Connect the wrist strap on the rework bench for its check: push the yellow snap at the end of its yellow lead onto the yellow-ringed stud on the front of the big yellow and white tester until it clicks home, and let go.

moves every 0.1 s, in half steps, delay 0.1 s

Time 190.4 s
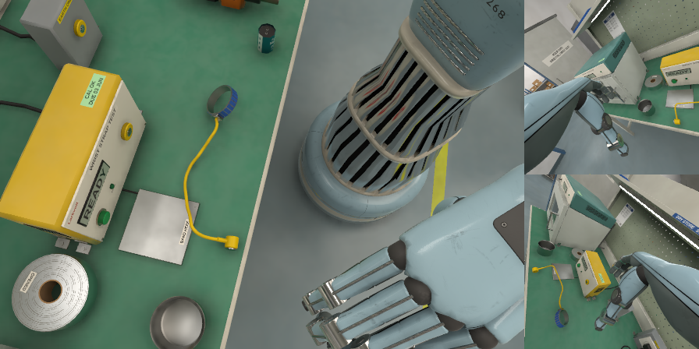C571 R494580353500600500415500448108t516523626i525655627m507655627r489656622l472656603e506562441 L530580257500600500585500552108t516477626i525345627m506345627r489344622l472344603e618578250

hold
Li499500500m500502500
Li497500500m499522502r499512503l500503502
Li494500500m498556492r499548501l502530515
Li493500500m500573472r500579478l507571508
Li494500500m502561455r502576450l509588473
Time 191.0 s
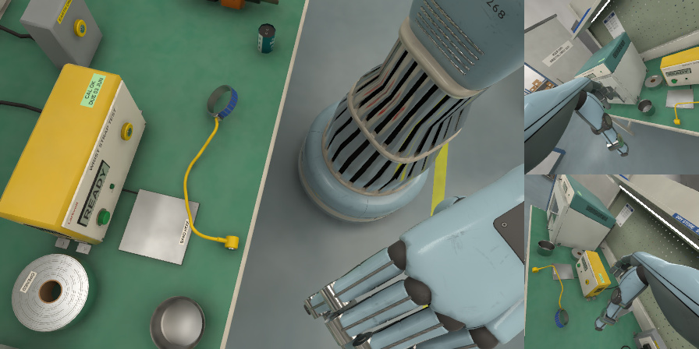C571 R494580353500600500415500448108t516523626i525655627m507655627r489656622l472656603e506562441 L530580257500600500585500552096t516477626i520345627m505384625r488375626l473362614e618578250

Li497500500r502544455l505563447
Lr501514471l502525455
Lt500500499m500503494r501502494l500502478
Lt500499500i500502500r501501495l501499493
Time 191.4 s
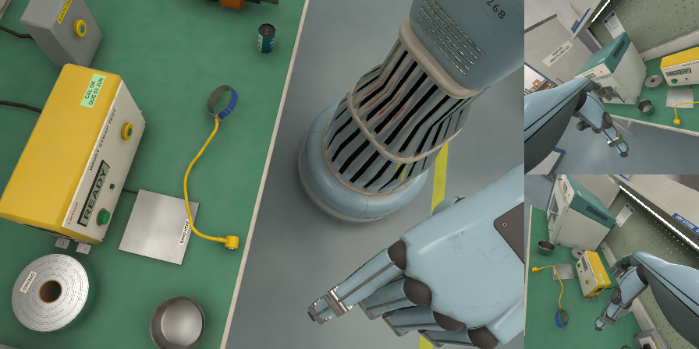C571 R494580353500600500415500448108t516523626i525655627m507655627r489656622l472656603e506562441 L530580257500600500585500552073t516477627i516345627m507430584r490436576l479440568e618578250

L494514507496504501500t500487502i500512500
L484536517487508501500t500490500i500512500m500500499l501500498
L478550523481512501500i500512500
L475554525481512501500t500489500i500512500
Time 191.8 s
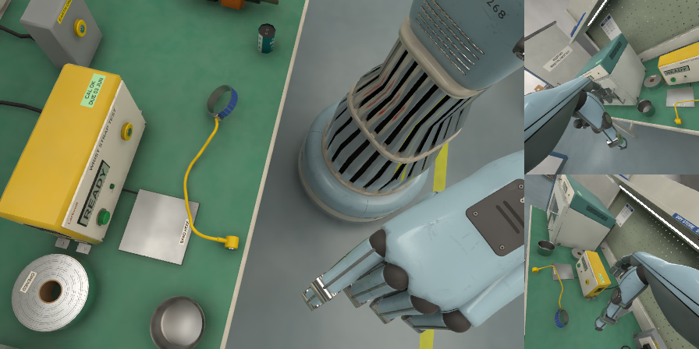C571 R494580353500600500414500448108t516523626i525655627m507655627r489656622l472656603e506562441 L528585259499600494587504548056t516466628i516356627m507431582r491437573l479439563e618580250

L477554525481512501500t500492500i500512500
L477554525481514501500i500512500
L475554525481514501500t500494498i500512500
L475554525483514504500t500493500i500512500
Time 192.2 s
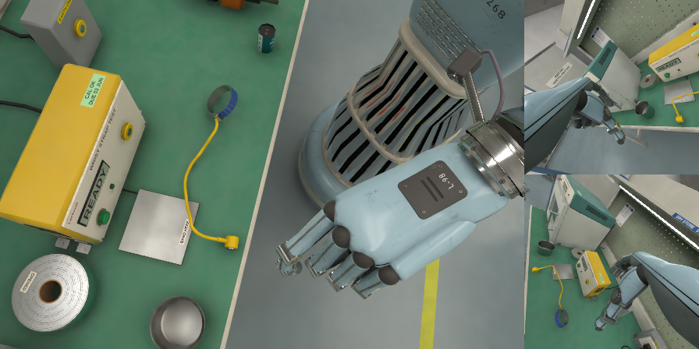C571 R494580353500600500414500448108t516523626i525655627m507655627r489656622l472656603e506562441 L522597263497598479592511538041t516458628i516371627m507431582r491437572l479439563e617586250

L477556525483514504500t500488500i500512500
L478556523481512501500t500488500i500505500
L478554523481512501500t500488499i500505500
L477556525481512501500i500501500
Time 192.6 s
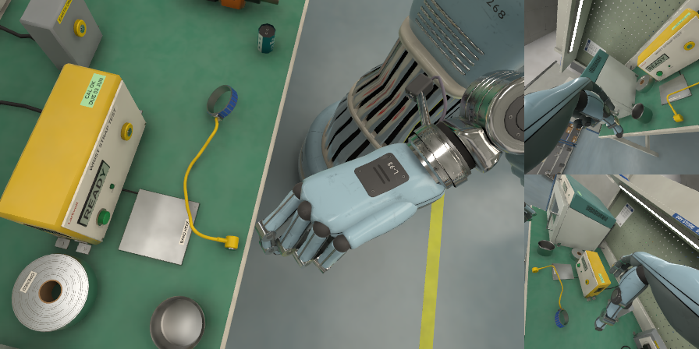C571 R494580353500600500414500448108t516523626i525655627m507655627r489656622l472656603e506562441 L517609268493594466595517527023t517446628i516383627m507430582r491437572l479439563e615594250

L477556525481514501500t499499500i500505500m500501498r499500497l501500498
L478556523481514501500t499495499i500501500m500501500r499500499l501500500
L476554523481512503500t499498500i500502500m500501499r500500499l501500499
L476556523481512503500t499497500i500502500m500501496r500500497l501500498
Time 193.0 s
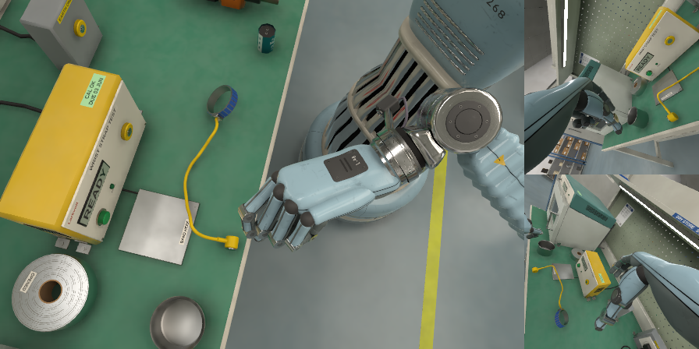C571 R494580353500600500414500448108t516523626i525655627m507655627r489656622l472656603e506562441 L511621273488587453597522515016t517440627i516386627m507430581r490437571l479439562e612602252

L478556523481514501500i500501500m500501500r500499500l501500500
L478556523483514502500t499498500i500502500m501501498r500500498l500500499e491532512
L478556523481512501500t499498499i500498500m501500501r500500502l500500502e491532510
L478556523481512501500
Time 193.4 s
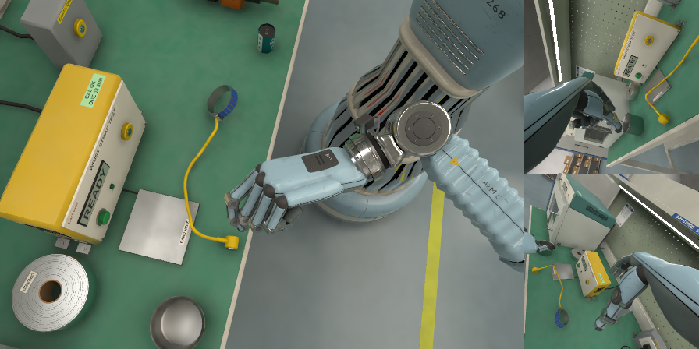C571 R494580353500600500414500448108t516523626i525655627m507655627r489656622l472656603e506562441 L506633277481580442597524502013t517439628i516387627m507431581r491437570l479439561e609611254

L478558521483512502500
L481560520485512502500m500501500
L485562517487510503500
L489566512489508501500l501500500
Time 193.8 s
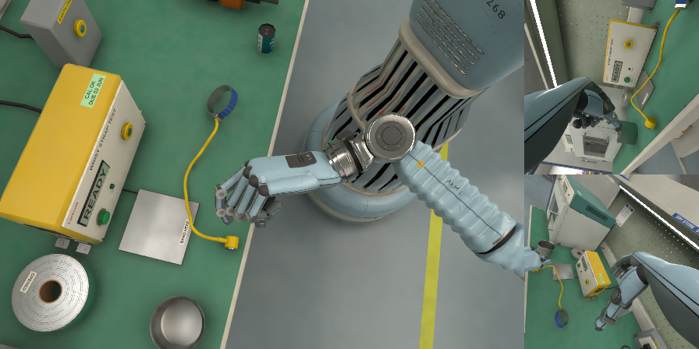C571 R494580353500600500414500448108t516523626i525655627m507655627r489656622l472656603e506562441 L500646282475571434596525490013t518437627i516385627m507430581r491437572l479439563e607620258

L492560506494506500500e503528513
L497550503t499500500e503520511
L501532502e504514507
L501512502500500500500
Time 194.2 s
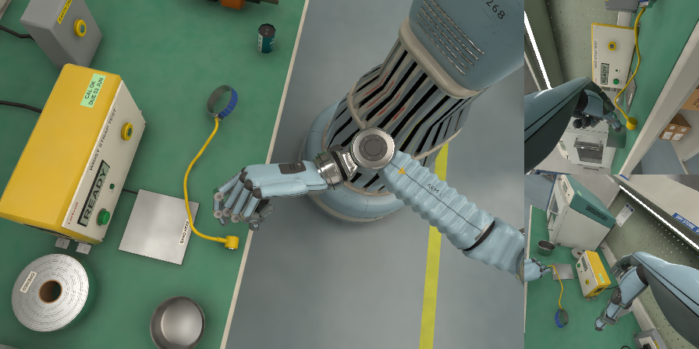C571 R494580353500600500414500448108t516523626i525655627m507655627r489656622l472656603e506562441 L499658283473568432596525486013t517437627i516385627m507430581r491437572l479439562e607627261

hold
L500500498
hold
L496504491
L487510476
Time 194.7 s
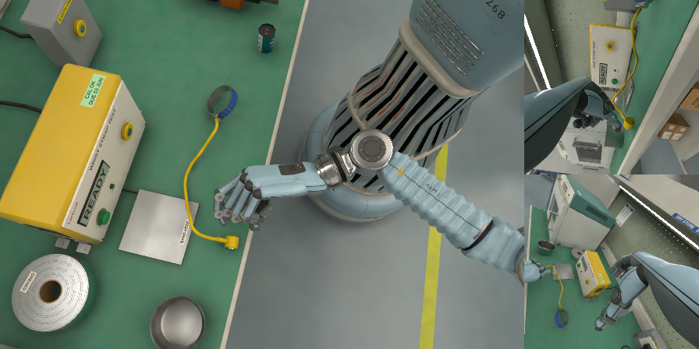C571 R494580353500600500414500448108t516523626i525655627m507655627r489656622l472656603e506562441 L499659283473568432596525486013t517437627i516385627m507430581r491437572l479439562e608627262

L483516469
L484520471
L490524483
L498526493
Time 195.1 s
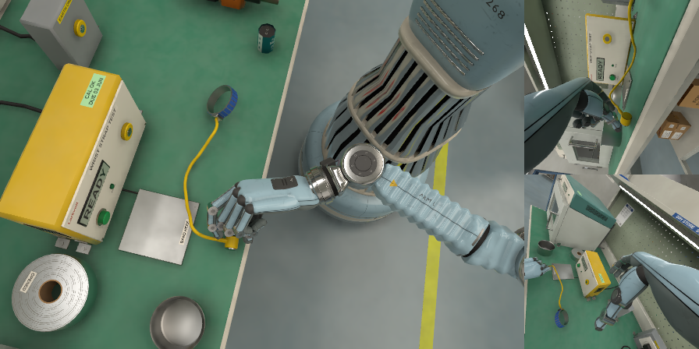C571 R494580353500600500414500448108t516523626i525655627m507655627r489656622l472656603e506562441 L496662277473568432596525486013t517437627i516385627m507430581r491437572l479439562e608627262

L500524500
L502522500
L502514500i500501500
L502508500
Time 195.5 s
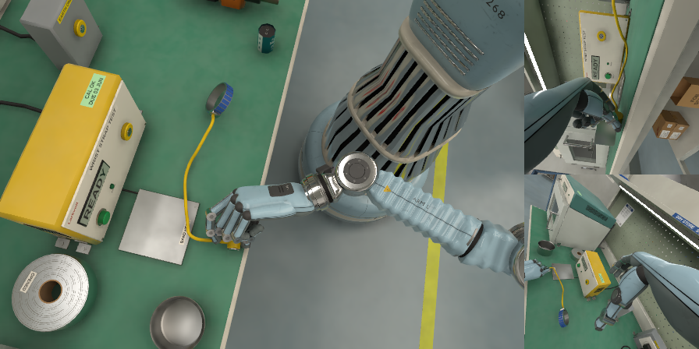C571 R494580353500600500414500448108t516523626i525655627m507655627r489656622l472656603e506562441 L495667276473568432596525486014t517437627i516384627m507430581r491437572l479439562e608630263

hold
L500502500t499497500i500505500m500501498r500500498l501500499
Lt500494499i501507499m500501496r500501496l501500496
Li501508499
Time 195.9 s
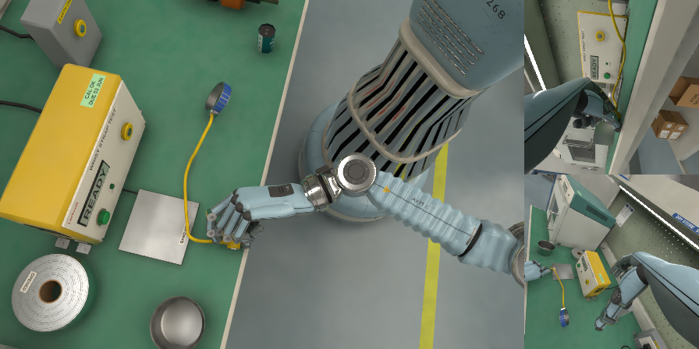C571 R494580353500600500414500448108t516523626i525655627m507655627r489656622l472656603e506562441 L495668276472568432596525486013t517437627i516385627m507430581r491437572l480439562e608631264

Li501506499m501501496r499500496l501500496
Lt500493499i502510498m501501496r499500496l501500497
L500502500t500490499i502515498r500500496l501500497
Lt499490499r500500496l500500497
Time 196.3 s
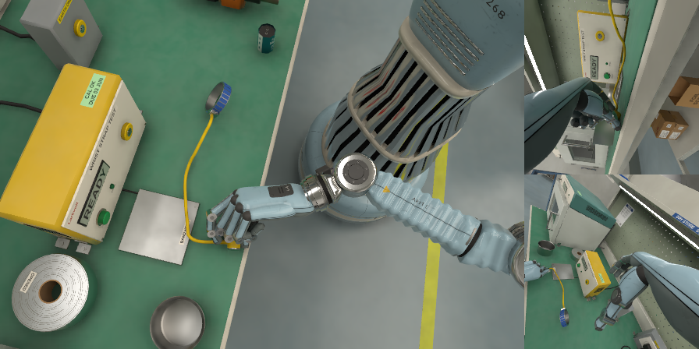C571 R494580353500600500415500448108t516523626i525655627m507655627r489656622l472656603e506562441 L495668276473568432596525486010t517435627i516386627m507430580r491438567l480439557e608631264

Lt499489498i502516497r500500496l500500497
Lr499500496l500500497
Lt499489498i502517496r499500497l500499497
hold
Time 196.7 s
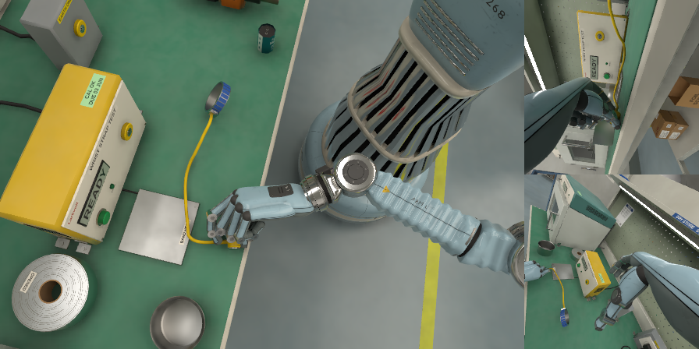C571 R494580353500600500415500448108t516523626i525655627m507655627r489656622l472656603e506562441 L495668276473568432596525486008t517432626i516387628m507430579r491438562l479439554e608631264

Lt499490498m500501496r500499498l500499498
Lt499493499i502514497
L498498500t499496499i502510498r500498498
L496498501i502511498m501501496
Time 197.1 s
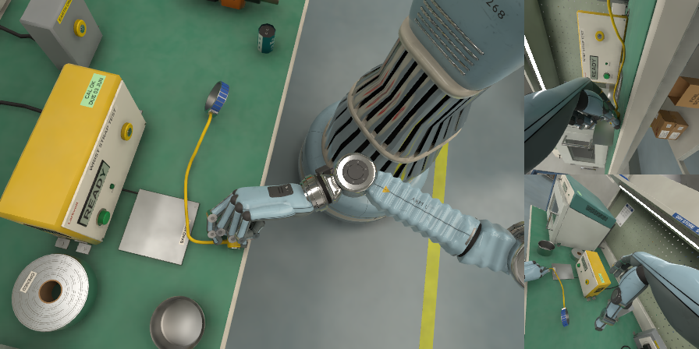C571 R494580353500600500414500448108t516523626i525655627m507655627r489656622l472656603e506562441 L495668276473568432596525486007t517432626i515387628m506430579r491438559l478438551e608631264

L496498501r499498499
Lm501501496r499498499
L498498501t500493499
Li502511498
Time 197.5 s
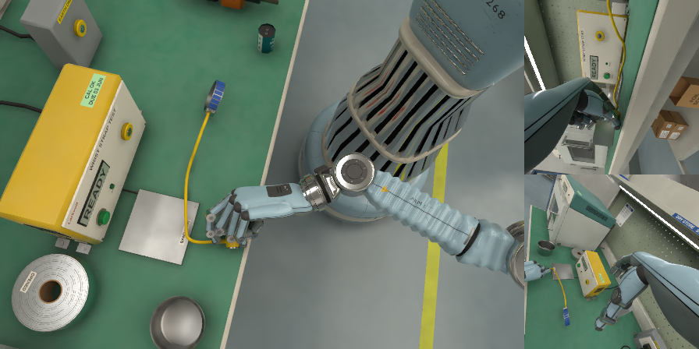C571 R494580353500600500414500448108t516523626i525655627m507655627r489656622l472656603e506562441 L495668276473568432596525486008t517433626i515386628m507431578r490436558l478438551e608631264

Li502509498
L498500501t499491499i501507499
Lt499490498i501509498
R500500500 L498500501t499488498i501510498
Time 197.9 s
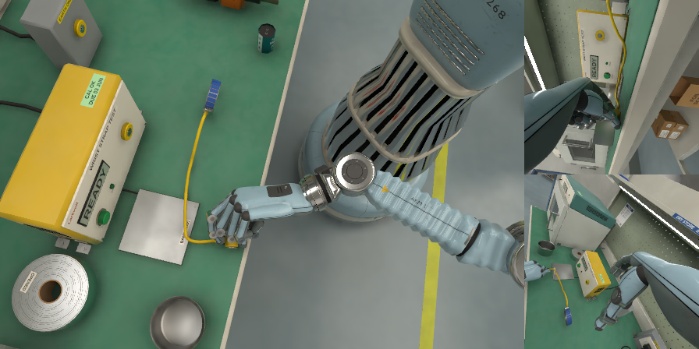C571 R494580353500600500415500448108t516523626i525655627m507655627r489656622l472656603e506562440 L495668276473568432596525487004t518432626i517393626m507431578r490436558l478438551e608631264

R500500500 Li502510498m501501496
Lt499490498i502511498m500501496
Lt499489499i503515497
L500500500t499487498
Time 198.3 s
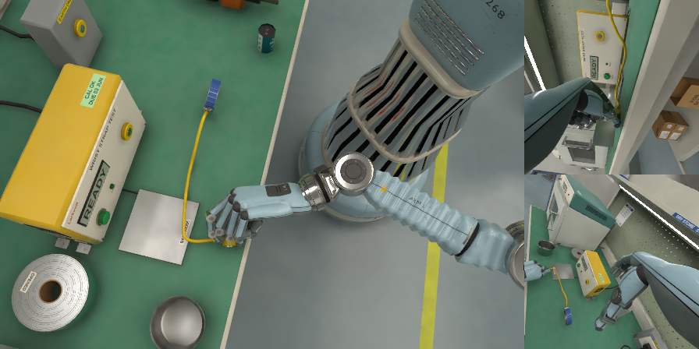C571 R494580353500600500414500448108t516523626i525655627m507655627r489656622l472656603e506562441 L494668277472568432596525486000t518429626i517394626m507431577r490436558l478438551e607631264

R500500500 L500494500
L500484500i502514497m501501496e496486493
L497470503e492480490
L492458508t499489496m501501496e485480492
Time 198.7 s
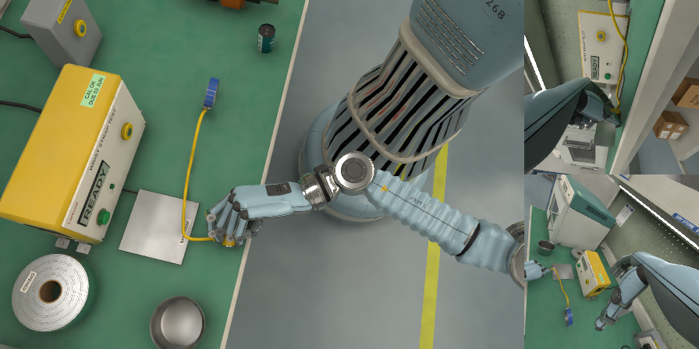C571 R494580353500600500415500448108t516523626i525655627m507655627r489656622l472656603e506562441 L494666277473568432596525486000t518428628i517394627m506433576r490436558l478438551e607629263

L486456513t499491497i501511498l501500499e479482495
L484456517t498495498i500506499r500499499e476482498
L486466515i500505500m502501496e480488499
L492480508
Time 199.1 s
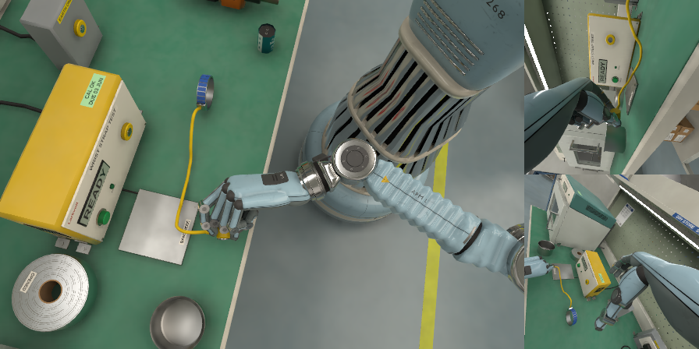C571 R494580353500600500415500448108t516523626i525655627m507655627r489656622l472656603e506562441 L492657279473568432596525486000t518429628i516394627m506435575r490435557l478438551e603625262

Lm501500496
hold
hold
L498496508489508495500
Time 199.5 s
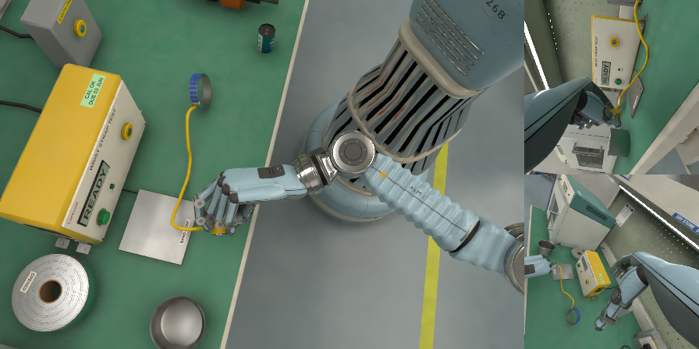C571 R494580353500600500415500448108t516523626i525655627m507655627r489656622l472656603e506562441 L490655280473568432596525486000t518429628i516393627m506434573r490435557l478438550e601625262

L494492515478514490500i502507499m501500496
L491490518474518487500
L491490520473520485500
L491488520470520486500t499494498i501508498r500500501
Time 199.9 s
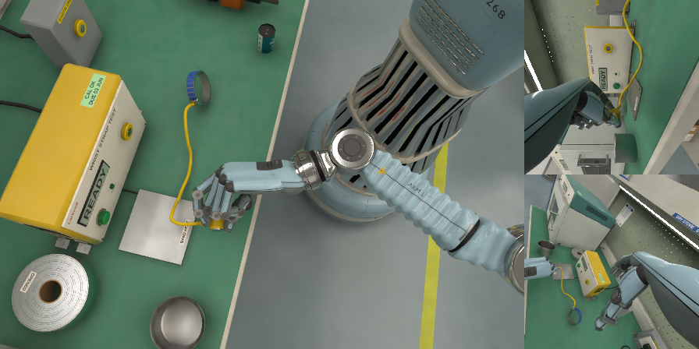C571 R494580353500600500414500448108t516523626i525655627m507655627r489656622l472656603e506562441 L489653282470561426595516475000t517429628i517393627m506434572r490435557l478438550e599621261

L491488520472520487500m501500497
L491490520473520485500
L493488519471520485500i501507499m501500497e474458496
L493488519470520486500e474456496
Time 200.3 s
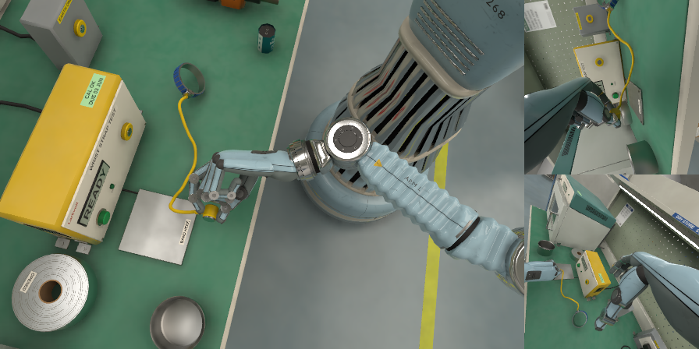C571 R494580353500600500414500448108t516523626i525655627m507655627r489656622l472656603e506562441 L487650287464547419591499459000t517429628i517394627m507433571r491435558l478438550e594614260

L491488518472520487500m501499497
L491490518473520485500t499494499
L491490518473520485500m500499497
L493490519473520485500m500499497
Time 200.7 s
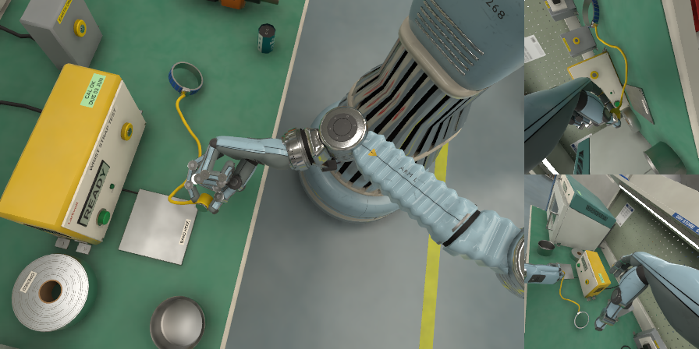C571 R494580353500600500414500448108t516523626i525655627m507655627r489656622l472656603e506562441 L484647290456532416583479448000t517429628i517393627m507432569r491435558l478438550e589605259

L493490519473520485500
L491490518473522485500
L491492518475522484500
L491494520477522484500t500493498
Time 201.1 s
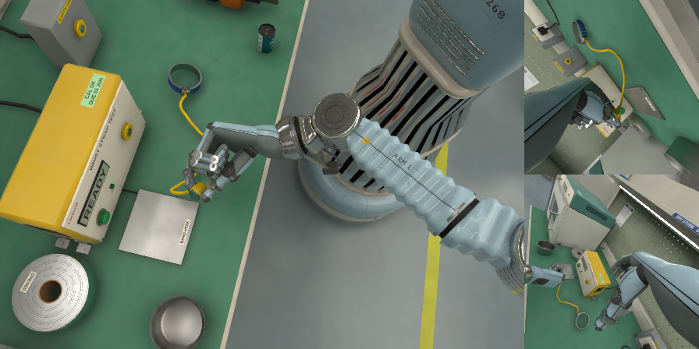C571 R494580353500600500414500448108t516523626i525655627m507655627r489656622l472656603e506562441 L482645295445520419570458443001t517430628i517394627m507430568r491435558l478438550e583596260

L491494520478524482500
L491496520478524480500r499500500
L489498520480524481500t500492498i501508499e473442518
L489500520482526479500t500491497i501510498
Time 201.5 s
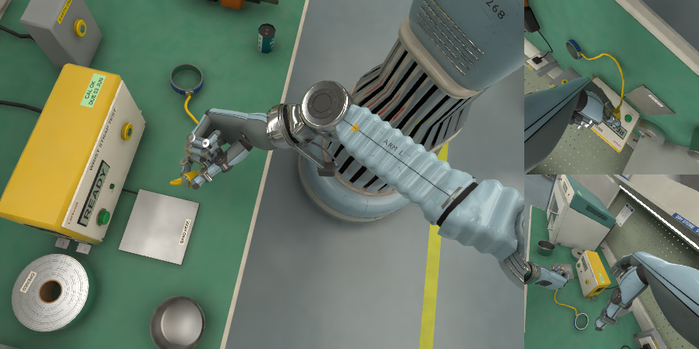C571 R494580353500600500414500448108t516523626i525655627m507655627r489656622l472656603e506562441 L479644299434514426553439441001t517429628i517394627m507430567r490435558l478438550e578586263

L489500520485526478500t500490497i501511498
L488502522485526476500t501488496i502513497
L488504522487526476500t501487496i503515497
L488506522487526476500i503515496
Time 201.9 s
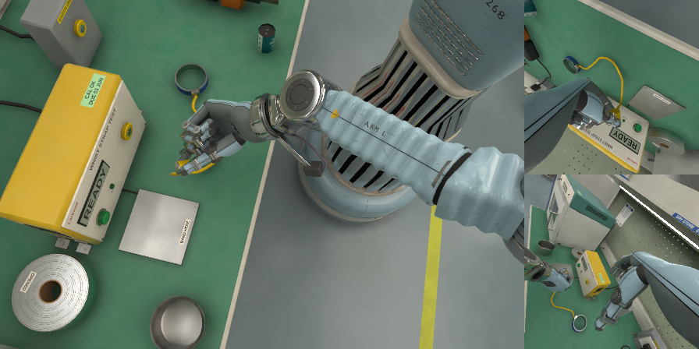C571 R494580353500600500414500448108t516523626i525655627m507655627r489656622l472656603e506562441 L476644304423517439530425441000t517429628i516394627m507430567r490435558l478438550e572574269

L488506522488526474500t501485494i503519496
L486506521490526475500t501484493
L485506521490526475500
L482508522490526473500
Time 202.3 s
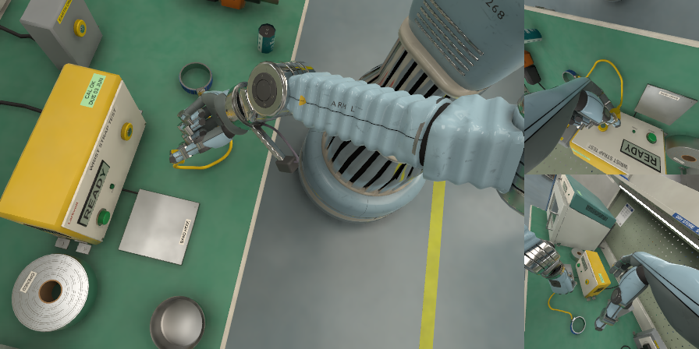C571 R494580353500600500414500448108t516523626i525655627m507655627r489656622l472656603e506562441 L473646310416527453504416446000t517428627i517394627m507431567r490435558l478438550e564563279

L475508525490526473500
L462508528490524475500
L452506529491522479500
L451504525495516486500t501487495i502516496
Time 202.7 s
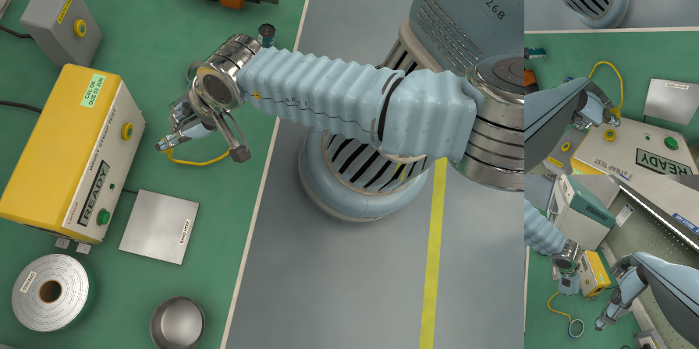C571 R494580353500600500414500448108t516523626i525655627m507655627r489656622l472656603e506562441 L467648316415540467477414454000t517428627i517394628m507431566r490435558l478438550e556569288

L457502516t501488496i502515497
R502498499 L476500506498502500500t500492497i501510498m500500499r500500499
hold
Lt501492497
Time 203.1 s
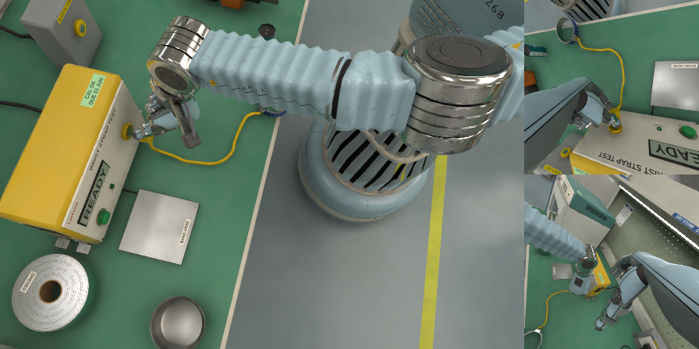C571 R494580353500600500414500448108t516523626i525655627m507655627r489656622l472656603e506562441 L458650320416546472468415458000t517428627i516394627m507431566r490435557l478438550e549577299

L500498498
hold
hold
hold
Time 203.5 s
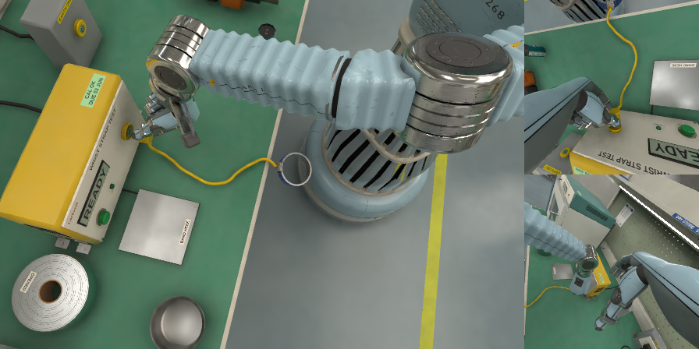C571 R494580353500600500415500448108t516523626i525655627m507655627r489656622l472656603e506562440 L458649320415545472468415458000t517429627i516394627m507431566r490435557l478438550e549577299

L498500500501502504500t501489496i502513497m500501501r500500501l501500501
L496500501502506509500t501487496i503516497
L494500500502506509500i503516496
L492500500
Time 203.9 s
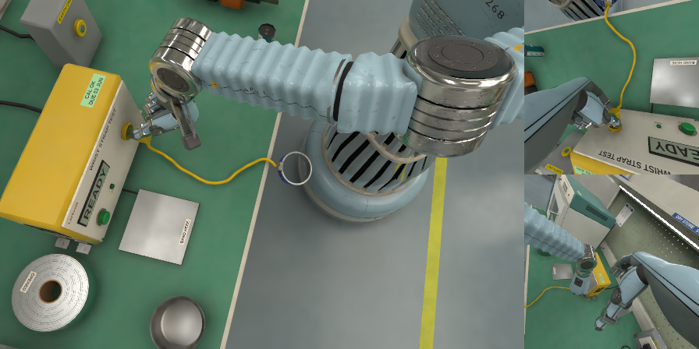C571 R494580353500600500414500448108t516523626i525655627m507655627r489656622l472656603e506562441 L457649320414543474470414458000t517428627i516394627m507432566r490436558l478438551e550577297

L494500500501502502500t501487495
hold
hold
hold
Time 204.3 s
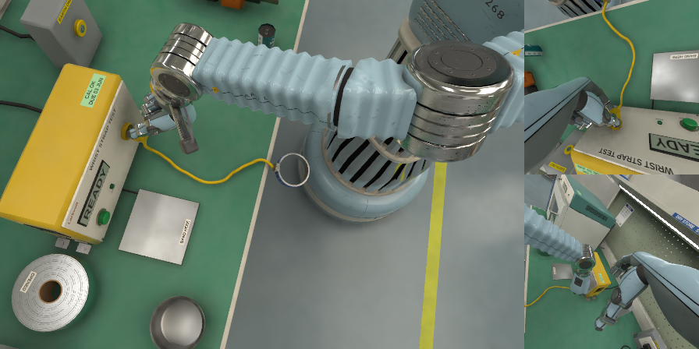C571 R494580353500600500414500448108t516523626i525655627m507655627r489656622l472656603e506562441 L456650320412541476471414458000t517428627i517394627m507432567r490436558l479438551e550578297

hold
L500500502
L498500501
L495500503
L493500502
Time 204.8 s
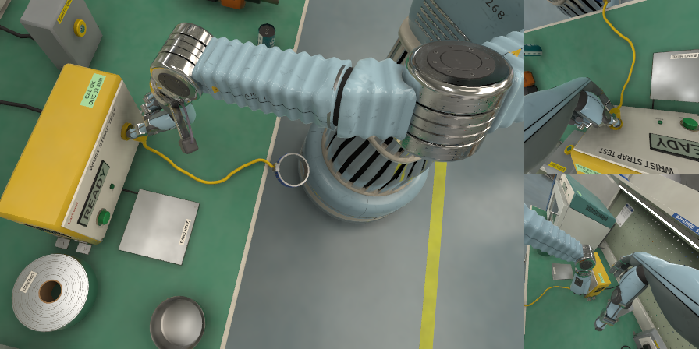C571 R494580353500600500414500448108t516523626i525655627m507655627r489656622l472656603e506562441 L455650321412541476471414458000t517428627i517394627m507432567r490436558l479438551e550578297

L491500502
L491500504
L487500503t502484494i503518496l500500499
L484500504t502482493i503521495
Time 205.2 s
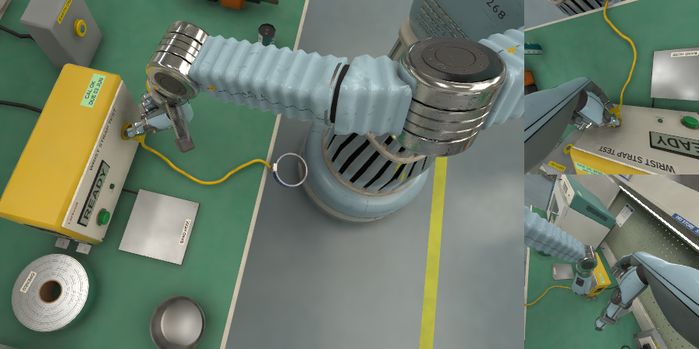C571 R495580353500600500415500448108t516523626i525655627m507655627r489656622l472656603e506562440 L454650321412541476471414458000t517428627i517394627m507432567r490436558l479438551e549579299

L485500502t502480492i504524493
L484502504t501478491i504527492
Lt501476490i505529491
Lt501475488i506530490m500500499
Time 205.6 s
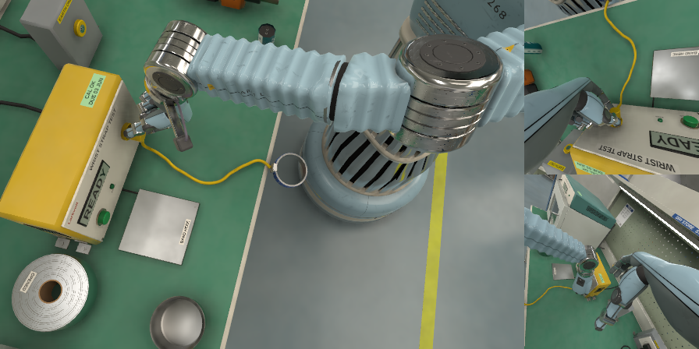C571 R495579353500600500415500448108t516523626i525655627m507655627r489656622l472656603e506562440 L454649321412542475471414458000t518427627i516395627m507432567r490436558l478438551e549580300

hold
L483502504
L480502505
L480502505
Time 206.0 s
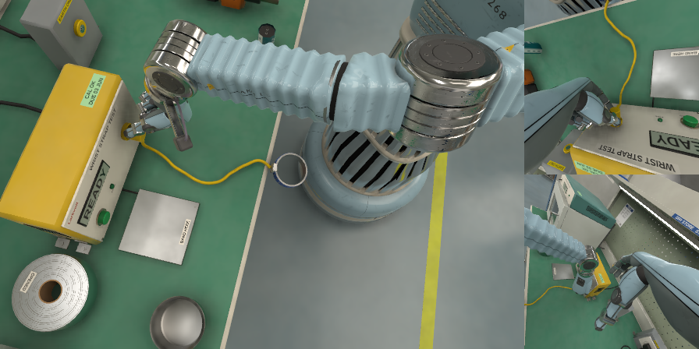C571 R495579353500600500414500448108t516523626i525655627m507655627r489656622l472656603e506562441 L454649321412542475471414458000t518427626i516394626m507431566r490436558l478438551e549580300

L480502505
hold
hold
L478502505
L476502506
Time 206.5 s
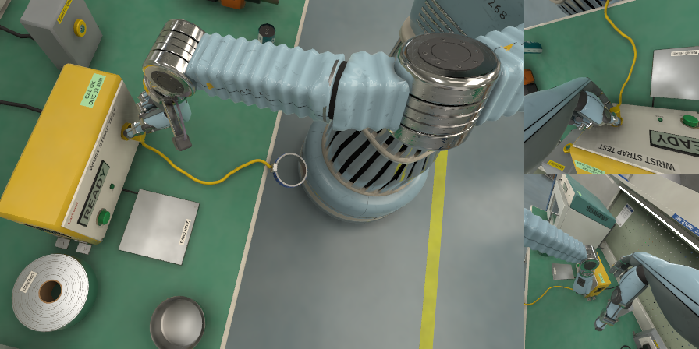C571 R495579353500600500414500448108t516523626i525655627m507655627r489656622l472656603e506562441 L454649321413542475471414458000t519426626i516394626m507431566r490436558l478438551e548580301

hold
hold
L476504506
L474504506
L474504506
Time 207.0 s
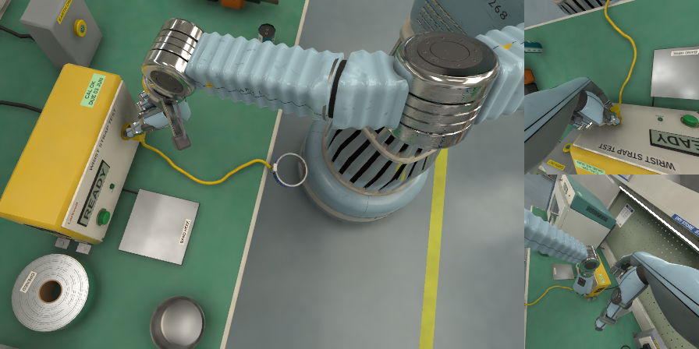C571 R495579353500600500415500448108t516523626i525655627m507655627r489656622l472656603e506562440 L454649321413542475471414458000t519426626i516394626m507431566r490436558l478438551e548580302

L474504506
L474504506
hold
L474504506
L471504507
L469504507
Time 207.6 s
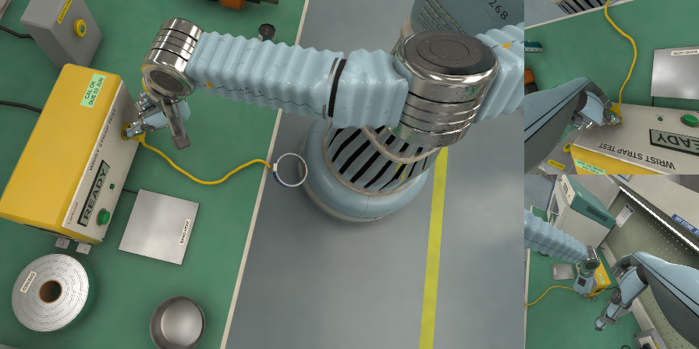C571 R495579353500600500415500448108t516523626i525655627m507655627r489656622l472656603e506562440 L453649321413542475471414458000t520425626i516394626m507431566r490436558l478438551e548581302

hold
hold
L483506504
L496506501
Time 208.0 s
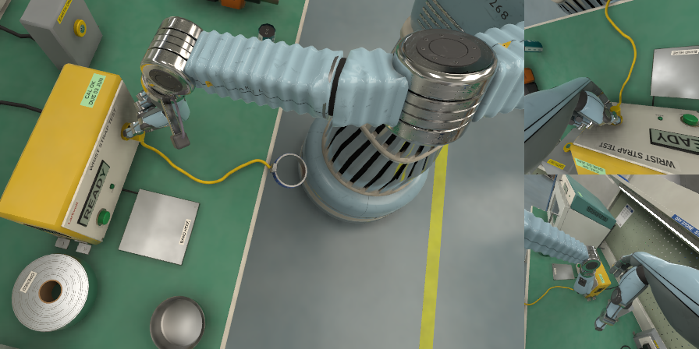C571 R496579353500600500415500448108t516523626i525655627m507655627r489656622l472656603e506562440 L453649321413542475471414458000t520425626i516393626m507431566r490436558l478438551e548581303

L504506499
L509504498e502490490
L508504500
L506504500
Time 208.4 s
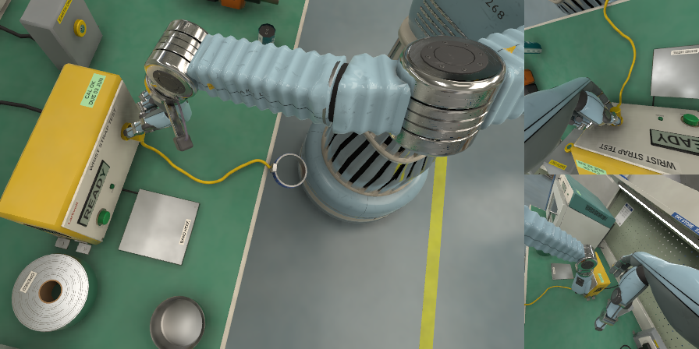C571 R494580353500600500414500449108t516523626i525655627m507655627r489656622l472656603e506562441 L454649321412540476472414458000t519426626i516394627m507432566r490436558l478438551e549578299

L506504500
L507504498
hold
Lt500482493i504523494
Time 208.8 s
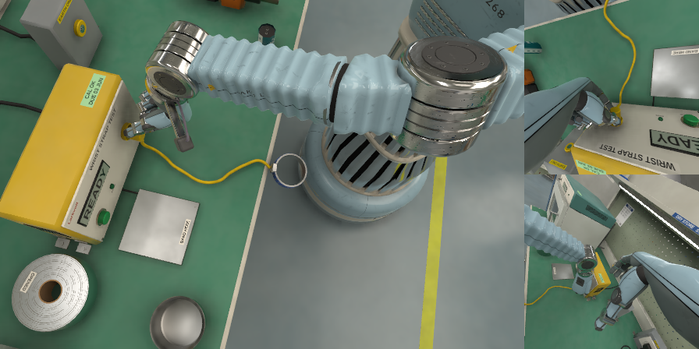C571 R494580353500600500414500448108t516523626i525655627m507655627r489656622l472656603e506562441 L454649321412540476472414458000t519426626i516394627m507432566r490436558l478438551e549578298

L504502499t500494498i501508499
L500500500t500501500i500499500
Lt500503500i500497500
Lt500503502i500495500
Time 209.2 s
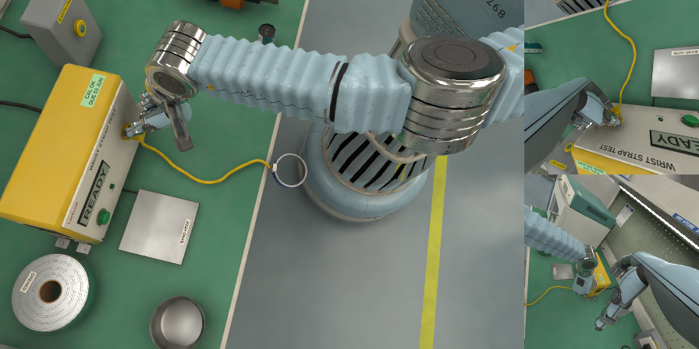C571 R494580353500600500415500448108t516523626i525655627m507655627r489656622l472656603e506562440 L454649321412541476472414458000t519428627i516392627m507432566r490436558l478438551e549578299

L500500500t499512501i500488500m500500507r500499504l501501505
L500498502t499507499i500488500m500501510r500501505l501501504
Lt499506499i501491500m500500511r500501510l502501508
R502500500 Lt498503500i501500500m500499508l501500505
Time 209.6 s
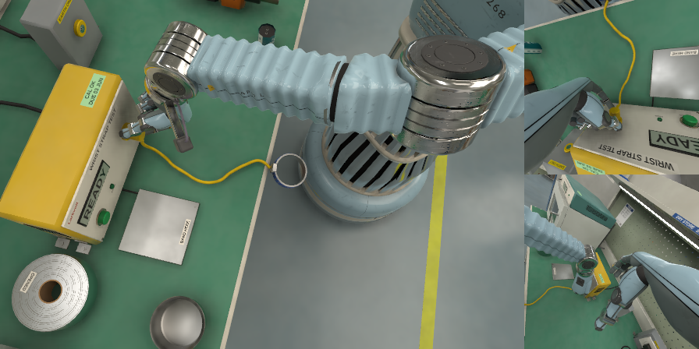C571 R494580353500600500415500448108t516523626i525655627m507655627r489656622l472656603e506562440 L454649321412541476471414458014t518437627i516381627m507433573r491436562l478439555e549579299

L500500502t499502499i500503500m500499506r500499505
Lt499497498r500500503l501500502
Lt499497499m500502504r500500503l501500502
Li500501500m500501502l501500502
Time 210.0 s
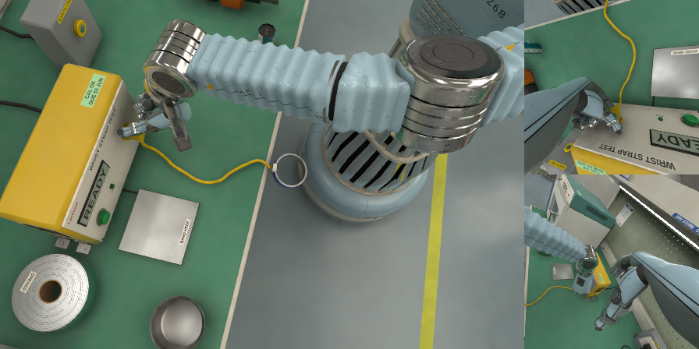C571 R494580353500600500414500448108t516523626i525655627m507655627r489656622l472656603e506562441 L454649321412541476471414458018t517441628i516382627m507430580r491436569l479439560e549579299

Lr500500502l501500502
L504498499
L525490498
L548478496
L567460488
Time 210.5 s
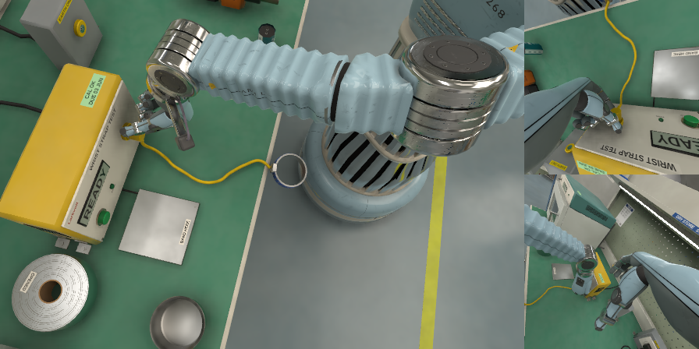C571 R494580353500600500414500448108t516523626i525655627m507655627r489656622l472656603e506562441 L456648321412541476471414458017t517440628i516383627m507431581r491437571l480439562e550577297

L579446480e555426435
L576444478500500500500e555430444
L561452478e549446459
R500500502 L534472486
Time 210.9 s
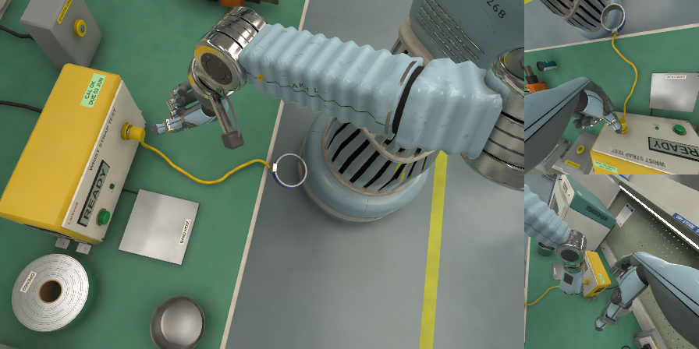C571 R494580353500600500415500448108t516523626i525655627m507655627r489656622l472656603e506562441 L471638318411540476472413458017t517440628i516383627m507431581r491437572l480439562e561562284

hold
L500498500
R500500500
hold
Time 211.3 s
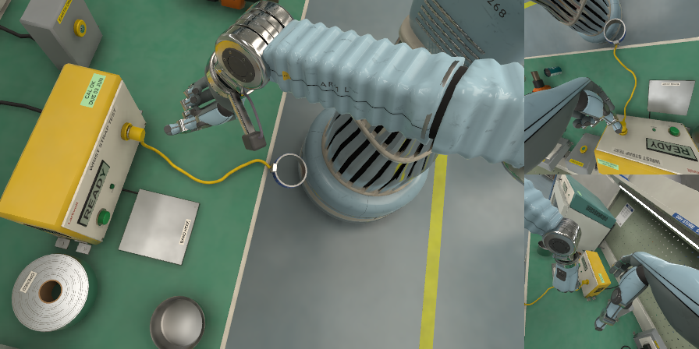C571 R494580353500600500415500448108t516523626i525655627m507655627r489656622l472656603e506562441 L476635316412540476472414458017t517440628i516383627m507431581r491437572l480439562e564559281

hold
hold
hold
L502500500
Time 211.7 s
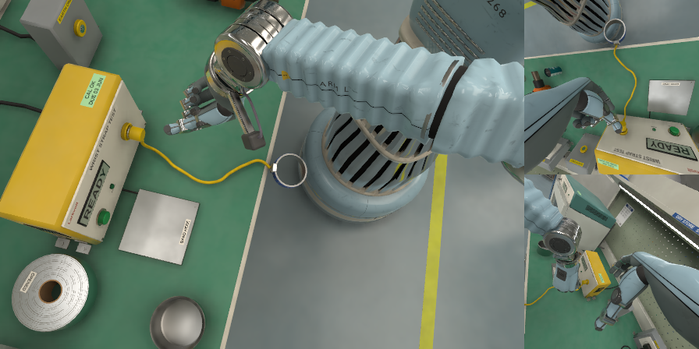C571 R494580353500600500414500448108t516523626i525655627m507655627r489656622l472656603e506562441 L476634316412540476472414458017t517440628i516383627m507431581r491437572l480439562e564558281

hold
hold
hold
hold
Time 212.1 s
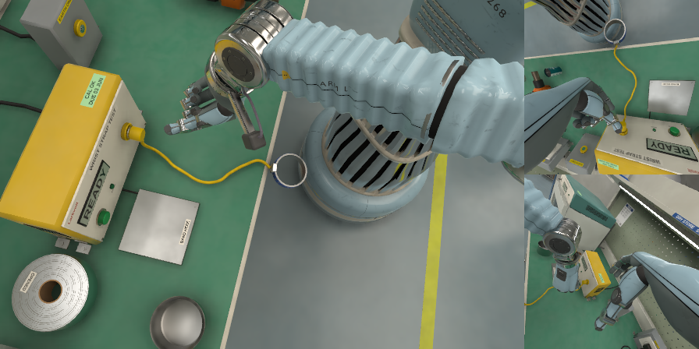C571 R494580353500600500414500448108t516523626i525655627m507655627r489656622l472656603e506562441 L476635316412540476472414458017t517440628i516383627m507431581r491437572l480439562e564558281

done
